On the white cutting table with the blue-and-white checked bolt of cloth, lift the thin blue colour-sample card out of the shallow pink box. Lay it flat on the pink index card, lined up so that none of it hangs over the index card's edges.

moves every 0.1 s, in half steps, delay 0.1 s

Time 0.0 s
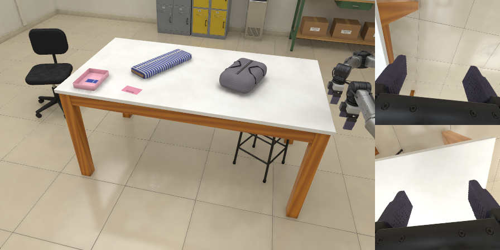C537 R718732625500600500477500403094e774695684 L694712539500600500477500403094e694675457

hold
E490505
E466517
E432533
E399549
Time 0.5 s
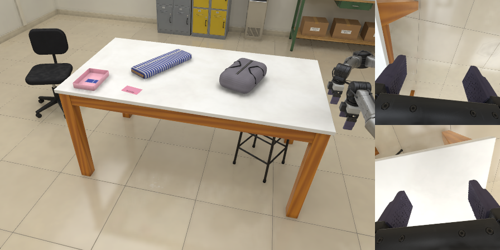C537 R718732625500600500477500403094e774695684 L694712539500600500477500403094e694675457

E378560
E372562
E385556
E414542
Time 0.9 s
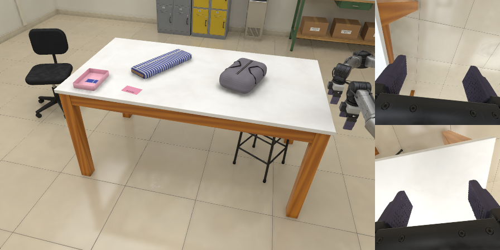C537 R718732625500600500477500403094e774695684 L694711539500600500477500403094e694675457

hold
hold
hold
hold
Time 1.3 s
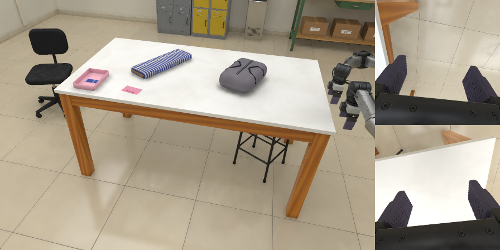C537 R718732625500600500477500403094e774695684 L694711539500600500477500403094e694675457

hold
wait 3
B503500502
B507500504
B511500507
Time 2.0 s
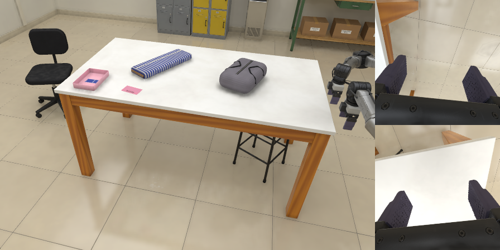C537 R718732625500600500478500403094e774695684 L694712538500600500478500403094e694675457

B515500510
B519500513
B523499515
B527499517
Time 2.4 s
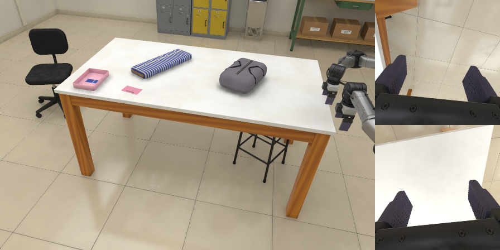C537 R708732624500600500481500402094e764695684 L687712536500600500481500402094e690675456

B531499520
B535498522
B538497525
B542496527
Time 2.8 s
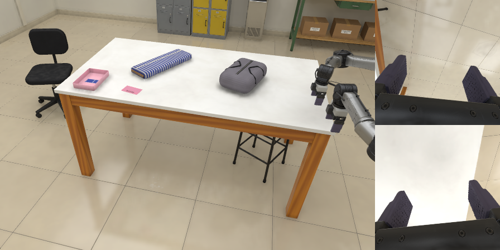C537 R690732621500600500487500401094e744695685 L674712533500600500487500401094e683675452

B546495529
B550494531
B553492532
B556490534
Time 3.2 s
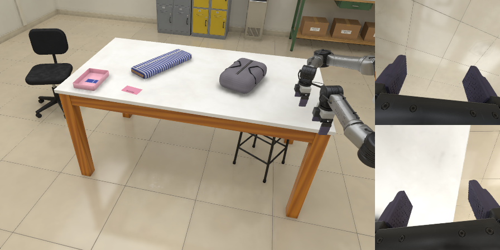C537 R664732617500600500495500400094e713695685 L656712528500600500495500400094e672675448

B559489536
B562486538
B564483539
B566481540
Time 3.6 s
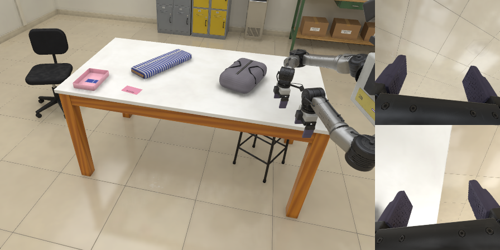C537 R633732612500600500506500400094e675695684 L634711522500600500506500400094e659675445

B567479541
B569476542
B570474543
B570471543
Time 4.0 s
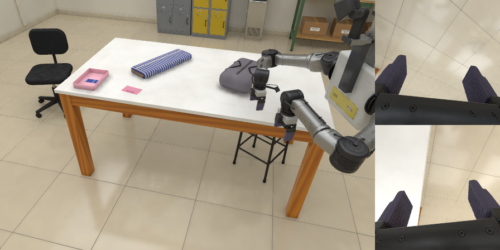C537 R597732605500600500518500402094e631695682 L610712516500600500518500402094e644675442

B569468544
B569465544
B569463544
B568461544
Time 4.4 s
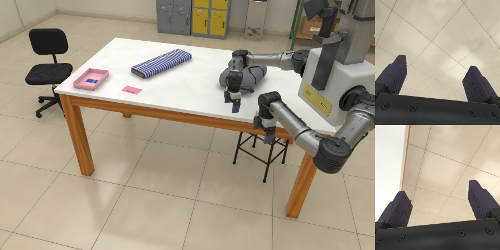C537 R561732598500600500531500405094e585695677 L585712511500600500531500405094e629675441

B566459544
B563457544
B560456543
B559455543
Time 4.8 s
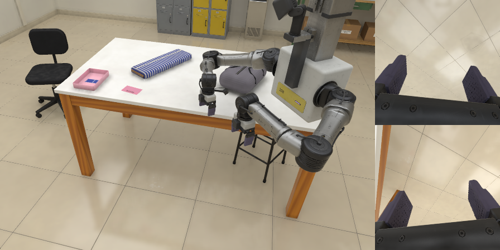C537 R527732589500600500543500410094e540695671 L562711507500600500543500410094e614675442

B556455541
B552454540
B549454539
B546455539
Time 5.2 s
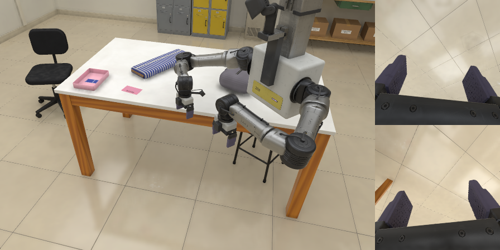C537 R497732581500600500553500416094e499695664 L541711503500600500554500416094e601675446

B542456537
B539457535
B536458533
B533460531
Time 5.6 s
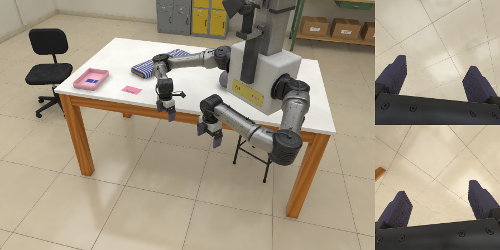C537 R473732574500600500562500422094e465695655 L526711501500600500562500422094e590675450

B529462530
B526464528
B523467525
B521469523
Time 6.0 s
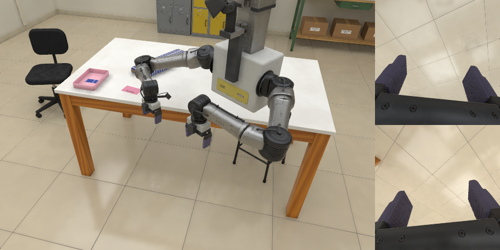C537 R455732568500600500569500427094e440695648 L514712501500600500569500427094e583675455

B518472521
B511482519
B504494516
B500501513
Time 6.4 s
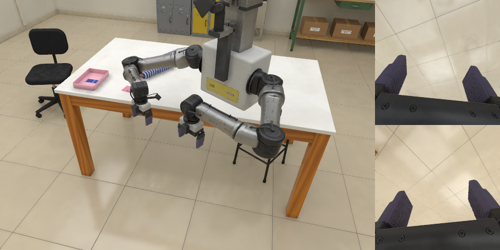C537 R445732564500600500573500432094e424695643 L508711500500600500573500432094e578675459

B499502511
B499500508
B500499505
hold
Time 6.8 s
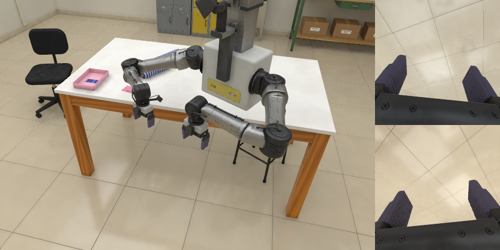C537 R448732561500600500575500434094e423695638 L512711498500600500575500434094e583675459

hold
hold
hold
R486500523498506502460
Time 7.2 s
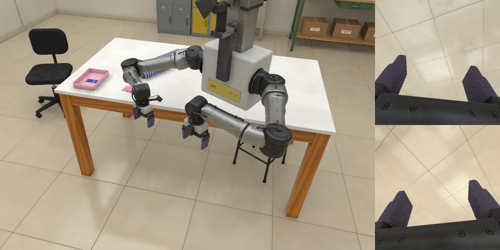C537 R447732560500600500575500434094e422695637 L512712498500600500575500434094e584675459

R473500546499510504460
R459502570499514504460
R454502583499516506500
R447502592497516507460
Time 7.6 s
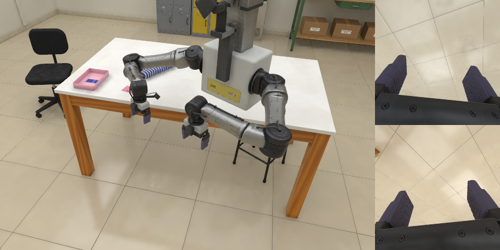C537 R441732571497600499570501428086e423693648 L512712498500600500575500434094e584675459

R444502597497516507460
R443502599498518509463
R442502597498520509500
R442502597498520509500
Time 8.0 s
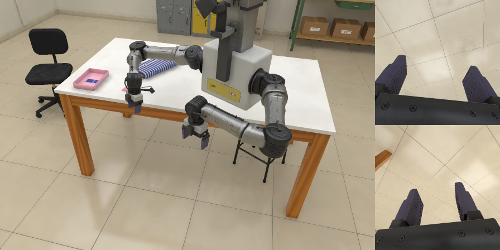C537 R429733591491600498560504420050e430683671 L512712498500600500575500434094e584675459

R442500597498520509500
R443500599498522509500
R443502599498522509500
R444502597498522509500e554452556
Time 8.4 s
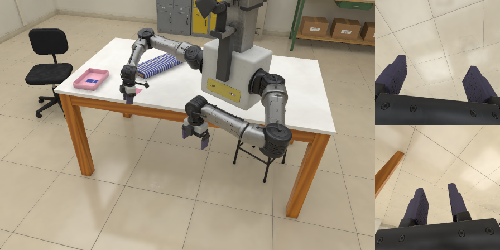C537 R417733612485599498546505412036e441670689 L512712498500600500575500434094e584675459

R443502599498524509500
R442502597498524509500
R442502597498522509500
R440502596498522509500
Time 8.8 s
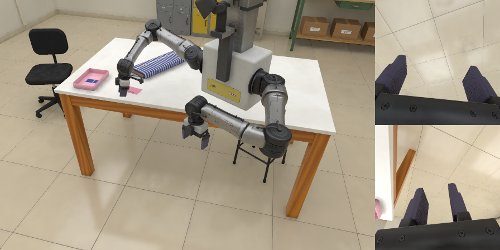C537 R405734633479598499531506405036e451661699 L512712498500600500575500434094e584675459

R438502594498522511500
R435506593498522511500
R433506593498522509500e517498513
R430508590498522509500
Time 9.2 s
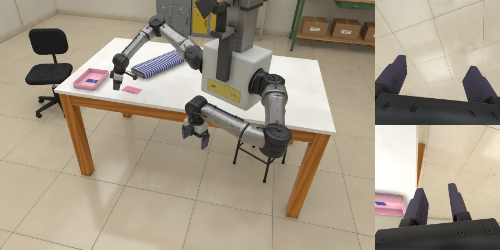C537 R391735653472596501514505401036e458655703 L512711498500600500575500434094e584675459

R428508586498522509500
R423512583498520509500
R420514579498520509500
R415518572498520509500
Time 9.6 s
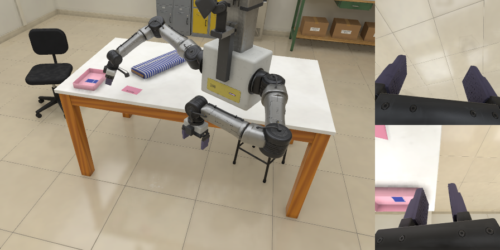C537 R376737671467594504499503400036e457657703 L512712498500600500575500434094e584675459

R413518565498518509500
R414520550498516509500
R424520538499516506500
R441518522499514506500
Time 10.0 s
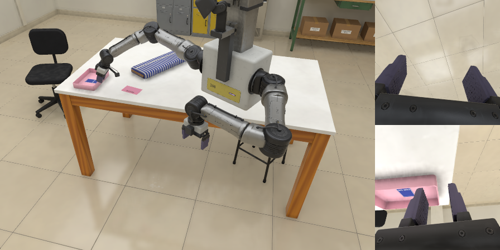C537 R358741684462592506486501401036e450664698 L512712498500600500575500434094e584675459

R457512511499512506500
R476508505
hold
R500502498500502500500
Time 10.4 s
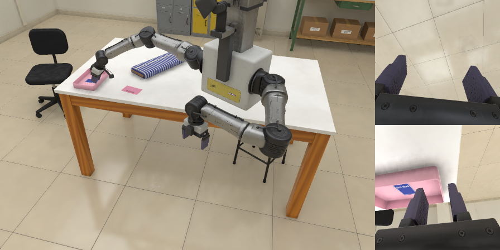C537 R350743687460591509479500402036e444670692 L512711498500600500575500434094e584675459

hold
hold
R481508506502500508493
R462520512503500516500
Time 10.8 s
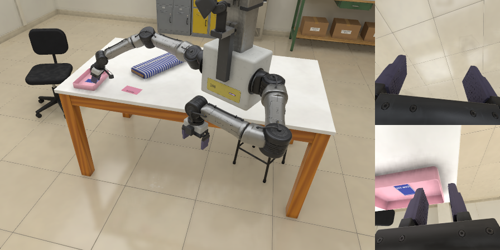C537 R350743687460591509478500402036e444670692 L512711498500600500575500434094e584675459

R450532514504500522500
R446538513505500525500
R453542512507500525492
R467540509507500523500
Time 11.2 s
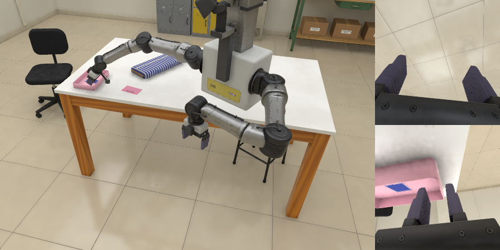C537 R339750690446583512478500402025e439676687 L512711498500600500575500434094e584675459

R480532504504500518500
R488524502502500510500
R494512501
R498504500500500502500
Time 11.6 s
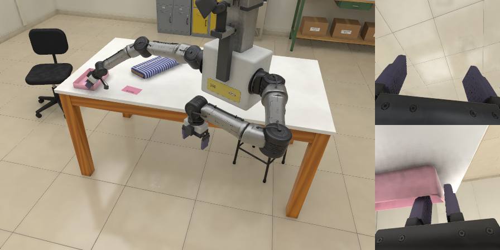C537 R336756691438577514478500402024e436681682 L512712498500600500575500434094e584675459

R500500500
R500500500500500500493
hold
hold
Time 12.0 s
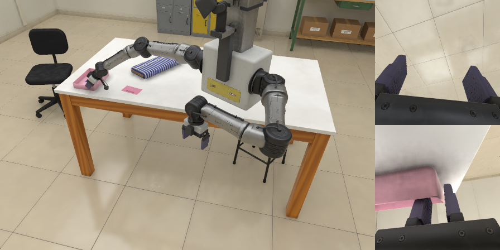C537 R335756691437577514478500402024e436682682 L512712498500600500575500434094e584675459

hold
R500500500500500500493
hold
R500500500500500500497
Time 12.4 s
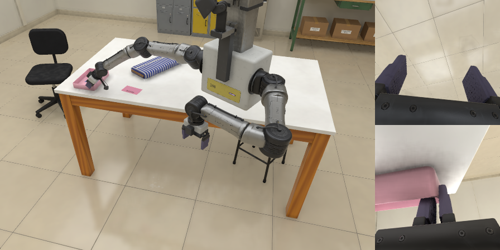C537 R335756691437577514478500402009e436682682 L512712498500600500575500434094e584675459

hold
R500500500500500500497
hold
hold
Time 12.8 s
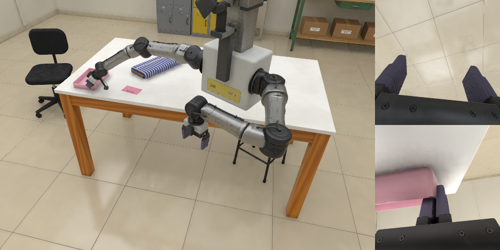C537 R335756691437577514478500402002e436682682 L512712498500600500575500434094e584675459

R509500496500500500504
R519500492
R532500487
R543500481
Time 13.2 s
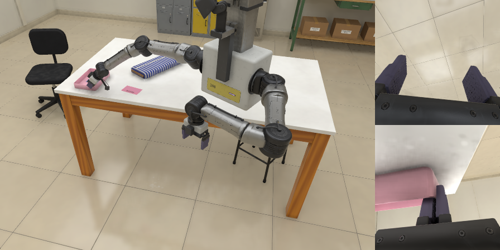C537 R338756690437577514478500402002e437680684 L512712498500600500575500434094e584675459

R554500475
R561500469
R567500468500500500500
R569500468
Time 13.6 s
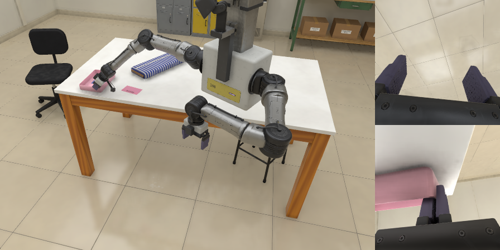C537 R350756684437577514478500402002e442673690 L512712498500600500575500434094e584675459

R567502468e528476529
R565502468
R558500472
R549500478
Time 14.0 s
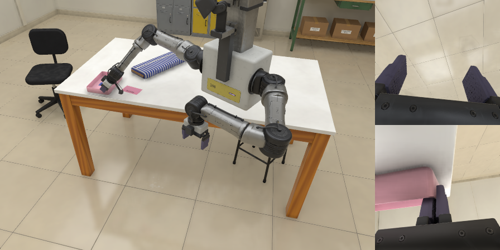C537 R364756677437576514478500402002e448667696 L512712498500600500575500434094e584675459

R535500483
R524500489
R511502494
hold
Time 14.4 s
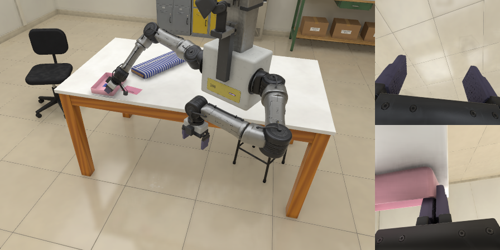C537 R371756674437577514478500402002e451665699 L512712498500600500575500434094e584675459

hold
R500500500
hold
R500500500500500500522
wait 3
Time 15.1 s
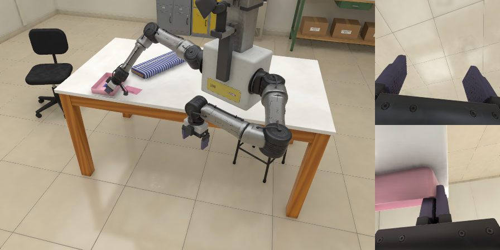C537 R371756674437577514478500402004e451665699 L512712498500600500575500434094e584675459

hold
hold
R500490500
R500474500
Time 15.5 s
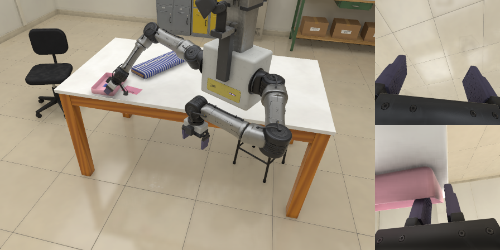C537 R371756674437577514478500402024e451665699 L512712498500600500575500434094e584675459

R501458504499500496536
R500446512497502486500
R499448527495500476500
R493462546494500471500
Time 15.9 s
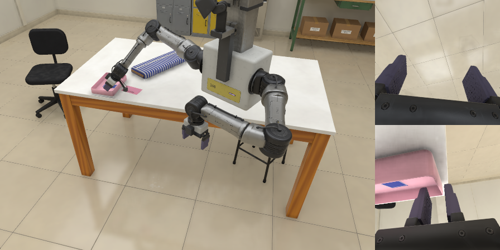C537 R371748675441579514477500403024e453660701 L512712498500600500575500434094e584675459

R490482563492500469500
R492498569491500465500e496510499
R492508573490500463500
R492512571490500463500
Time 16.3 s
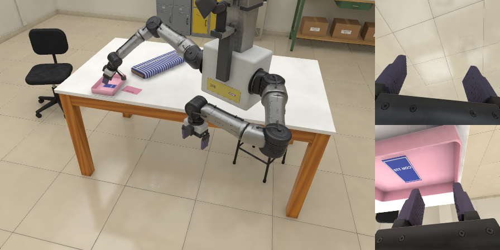C537 R369743687460591510477500403054e454657701 L512711498500600500575500434094e584675459

R493514567493500465500
R495516556493500465500
R497520544494500469500
R499522527492500473500
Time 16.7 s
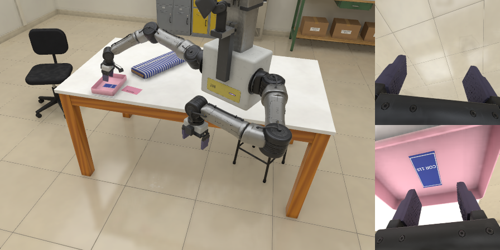C537 R368746701486599504477500403060e448666697 L512712498500600500575500434094e584675459

R502518512496500480500
hold
hold
hold
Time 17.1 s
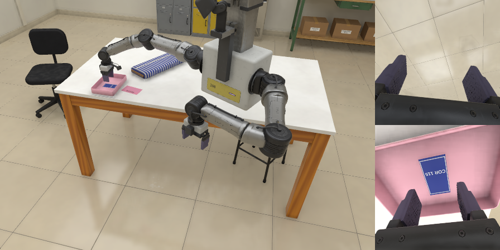C537 R368750705500600500477500403060e442672691 L512711498500600500575500434094e584675459

R498500500500500500500
hold
hold
R498518502
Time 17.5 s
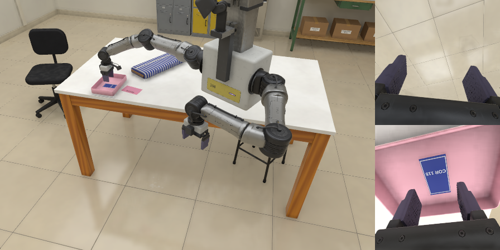C537 R368750705500600500477500403060e442673691 L512711498500600500575500434094e584675459

R499536504500498500500
R498548502
R498548502500498500500
R498542502
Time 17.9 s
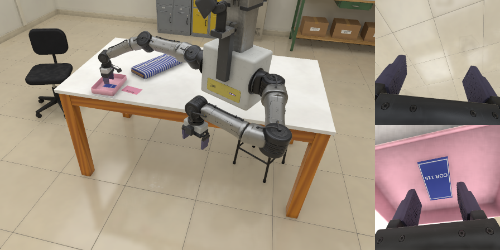C537 R368756705500600500478500402060e440676688 L512711498500600500575500434094e584675459

R498530502
R498520500
R500514500
hold
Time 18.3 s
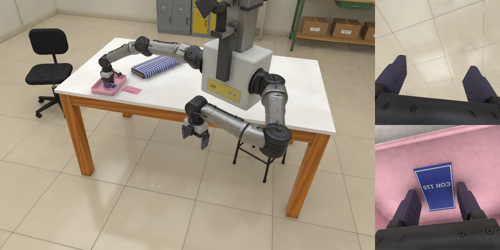C537 R367763706500600500479500402060e438681684 L512711498500600500575500434094e584675459

hold
R500502500500500500488
hold
hold
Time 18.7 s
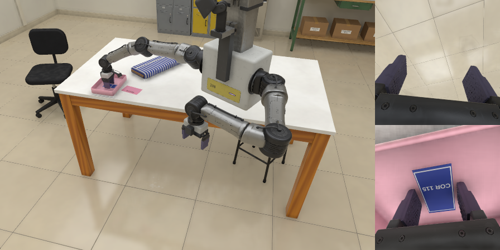C537 R367763706500600500479500402060e438682684 L512712498500600500575500434094e584675459

R502502498
hold
hold
hold
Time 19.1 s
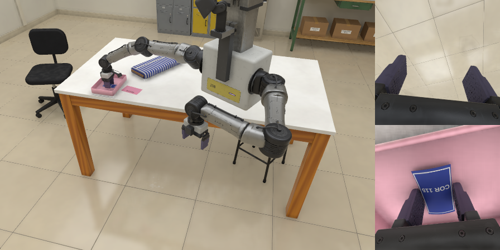C537 R367763706500600500478500402050e438682684 L512712498500600500575500434094e584675459

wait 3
R502488500
R502470500
R506446499500502500500
R516436497500506500500
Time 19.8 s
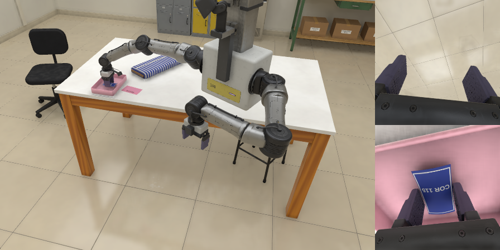C537 R368759705500600500478500402050e438679686 L512711498500600500575500434094e584675459

R543440489500508500500
R569456480500510500500
R587476474500510500500
R592492473498510500500e560440545
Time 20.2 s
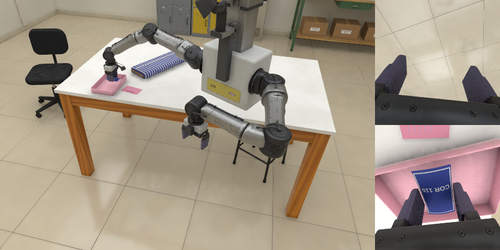C537 R378748703500600501472501404050e448665697 L512712498500600500575500434094e584675459

R592498473498510498500e558446535
R591502473498512498500e550452527
R587506474500512498500
R579514476500510498500
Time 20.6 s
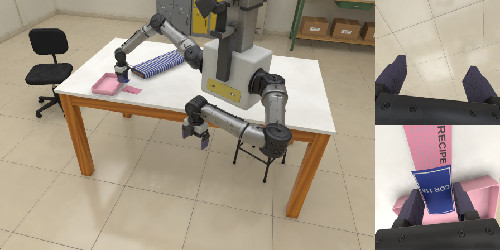C537 R397748697499600500465500406050e460653704 L512711498500600500575500434094e584675459

R558522484500508498500
R535526491498508500500
R513518495
hold
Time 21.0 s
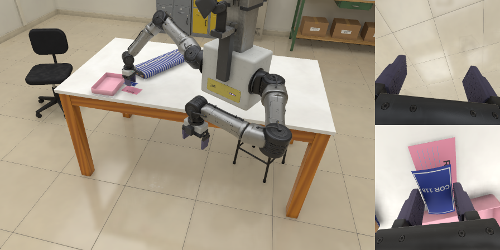C537 R407752694499600500459500409050e464648706 L512712498500600500575500434094e584675459

hold
hold
R500522500
R500542500500502498500
R502548498
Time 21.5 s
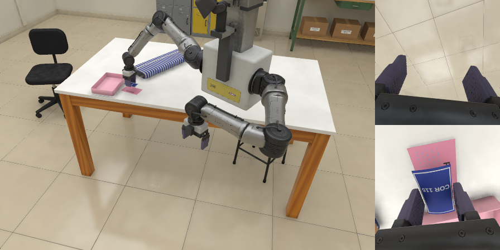C537 R407754694500600500459500409050e464649705 L512712498500600500575500434094e584675459

R502540500500502500500
R500526502
R500514500
R498506500
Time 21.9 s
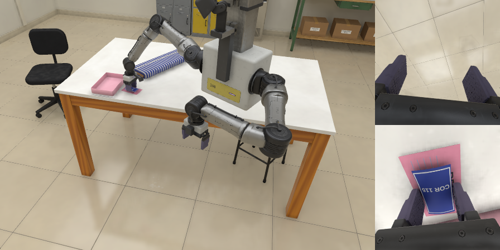C537 R408762694500600500458500409050e460654704 L512711498500600500575500434094e584675459

hold
R500500500
hold
R500500500500500500507
hold
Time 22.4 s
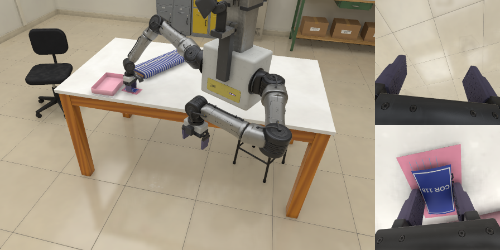C537 R408763694500600500458500409050e459654704 L512712498500600500575500434094e584675459

hold
hold
R500498500
R500488500
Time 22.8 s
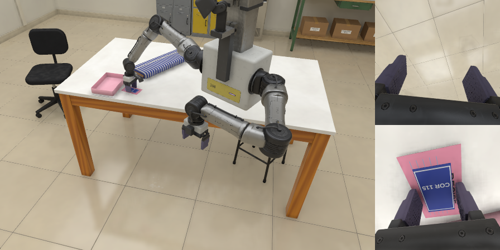C537 R408763694500600500458500409057e459654704 L512712498500600500575500434094e584675459

R500476500
R500456500
R498436498502500502500
R487426488504496509500
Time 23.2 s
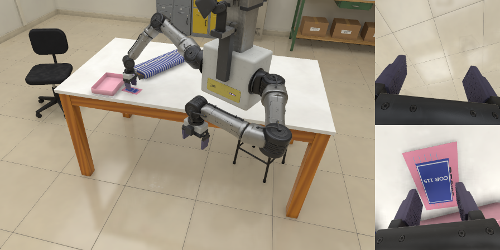C537 R408756694500600500458500409057e461651705 L512711498500600500575500434094e584675459

R472426473506490519479
R449448449507486525500e503480495
R430474428510484529500e477504486
R427492421510482531500
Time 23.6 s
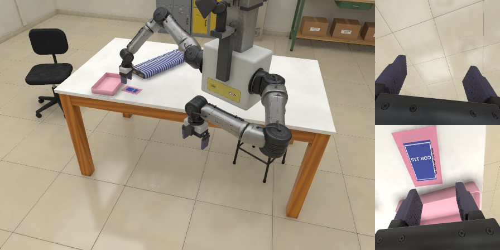C537 R400743686485599504465499406054e466644705 L512712498500600500575500434094e584675459

R433496430510484531500
R448496447508486529500
R461496461507488525500
R480498480505492515500
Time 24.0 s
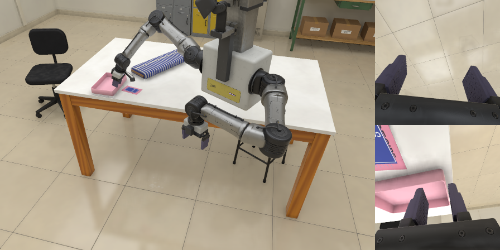C537 R387742673464593508476499403036e459647701 L512711498500600500575500434094e584675459

R492500491
hold
hold
R500500502
hold
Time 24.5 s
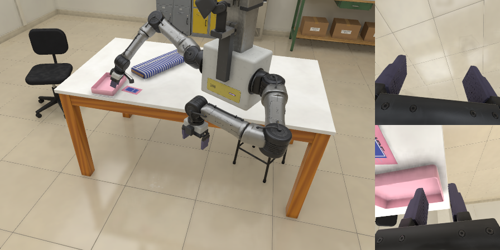C537 R385742671460591509478500402036e457648701 L512711498500600500575500434094e584675459

R500500502
R500502502
hold
hold
hold
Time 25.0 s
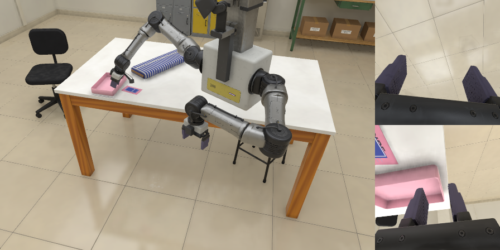C537 R385742671460591509478500402036e458648701 L512712498500600500575500434094e584675459

R483510506502500508493
R463522510503500516500
R449534510504500522500
R445540511505500525500
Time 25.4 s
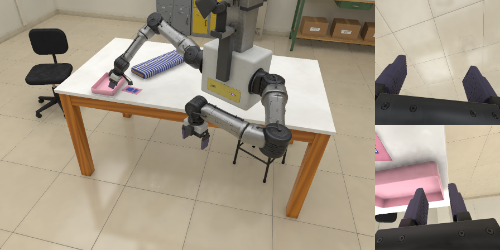C537 R380745673454588510478500402036e456651700 L512712498500600500575500434094e584675459

R455544511507500525500
R467542507507500523494
R480532504504500518500
R490522502502500510500
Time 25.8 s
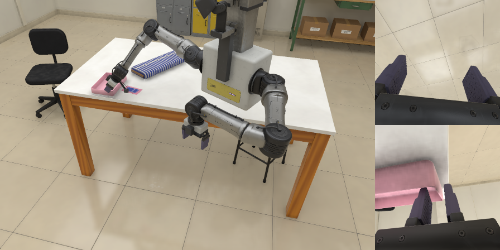C537 R372754675440579514479500402024e451660698 L512711498500600500575500434094e584675459

R496512501501500504500
R498504500
hold
R500500500500500500493
hold
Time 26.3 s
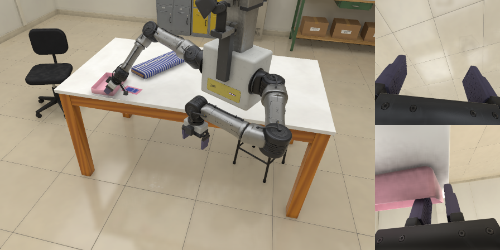C537 R371756675437577514479500402024e449663697 L512712498500600500575500434094e584675459

hold
hold
hold
R500500500500500500493
hold
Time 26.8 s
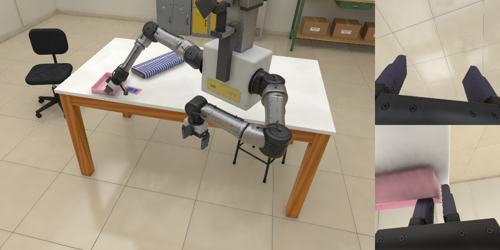C537 R371756675437577514479500402013e449663697 L512712498500600500575500434094e584675459

R500500500500500500497
hold
R500500500500500500497
hold
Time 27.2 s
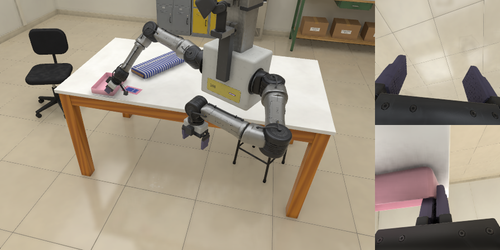C537 R371756675437577514479500402003e449663697 L512712498500600500575500434094e584675459

hold
R500500500500500500504
hold
hold
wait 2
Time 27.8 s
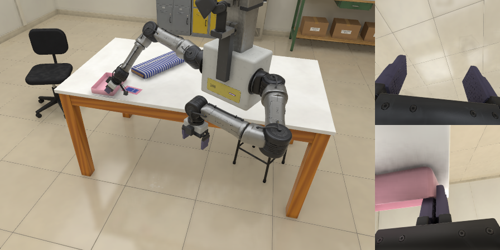C537 R371756675437577514478500402002e449663697 L512712498500600500575500434094e584675459

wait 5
R491500504
R481500508
R468500515
R459500519
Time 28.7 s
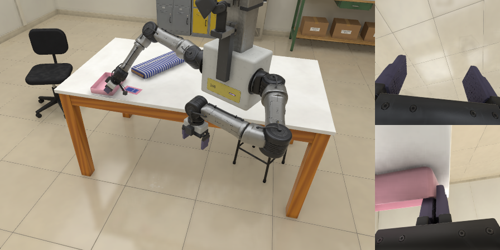C537 R369756676437577514479500402002e449663697 L512712498500600500575500434094e584675459

R446500525
R439500529
R435500532
R433500532
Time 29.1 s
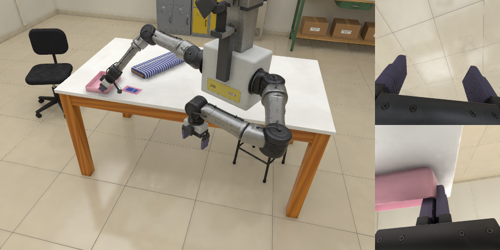C537 R358756681437577514479500402003e445667694 L512712498500600500575500434094e584675459

R433500532
R435500532
R440500528
R449500523
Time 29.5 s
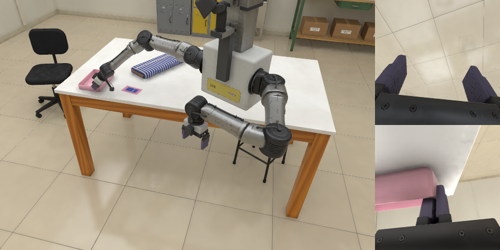C537 R344756687438577513479500402003e440675688 L512712498500600500575500434094e584675459

R463500518
R476500513
R487500507
hold
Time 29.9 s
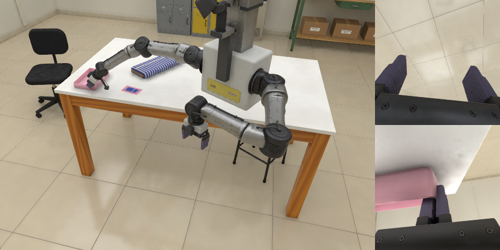C537 R336756691437577514479500402002e437682683 L512711498500600500575500434094e584675459

hold
hold
R500500500500500502522
hold
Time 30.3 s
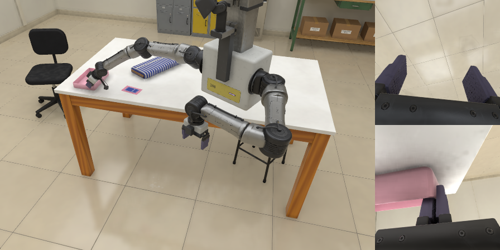C537 R335756691437577514479500402002e436683682 L512712498500600500575500434094e584675459

R500500502500500500500
hold
hold
hold
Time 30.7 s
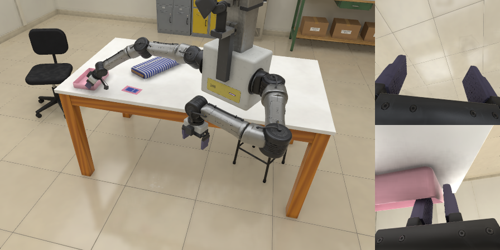C537 R335756691437577514479500402024e436683682 L512712498500600500575500434094e584675459

R502490500
R508470498
R520446496500500500540
R535426491500500500540
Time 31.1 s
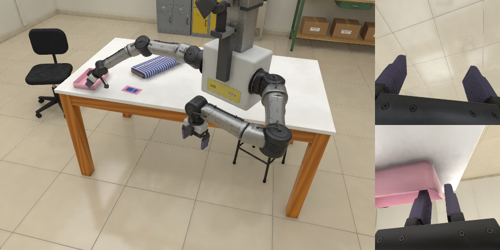C537 R337752691437577514479500402024e437680684 L512711498500600500575500434094e584675459

R551416488500500500540
R560416486500500500540e556424556
R560428486500500500540e552438547
R553444487498500498540
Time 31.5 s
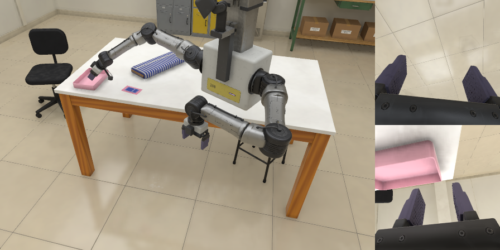C537 R347735689437576514478500402052e446664695 L512711498500600500575500434094e584675459

R537464490500500498537
R517484494
hold
hold
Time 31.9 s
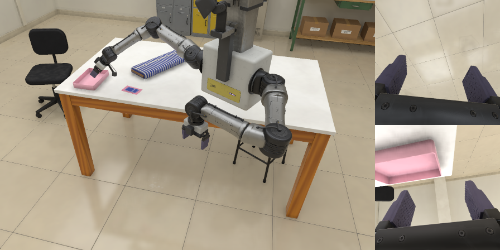C537 R354729687437576514478501402088e453657700 L512712498500600500575500434094e584675459

hold
hold
hold
hold
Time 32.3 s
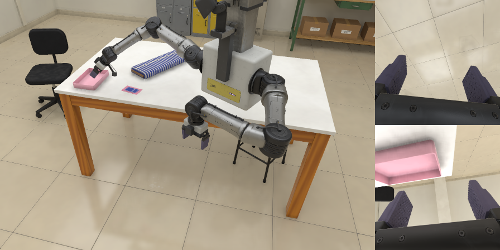C537 R354729687437577514478500402094e453657700 L512711498500600500575500434094e584675459

hold
hold
hold
hold
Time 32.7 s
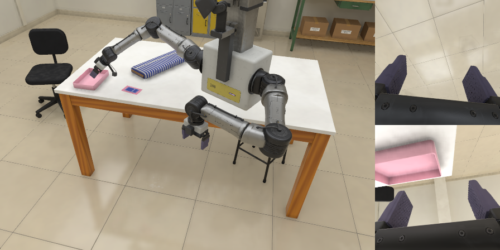C537 R354729687437577514478500402094e453657700 L512711498500600500575500434094e584675459

done
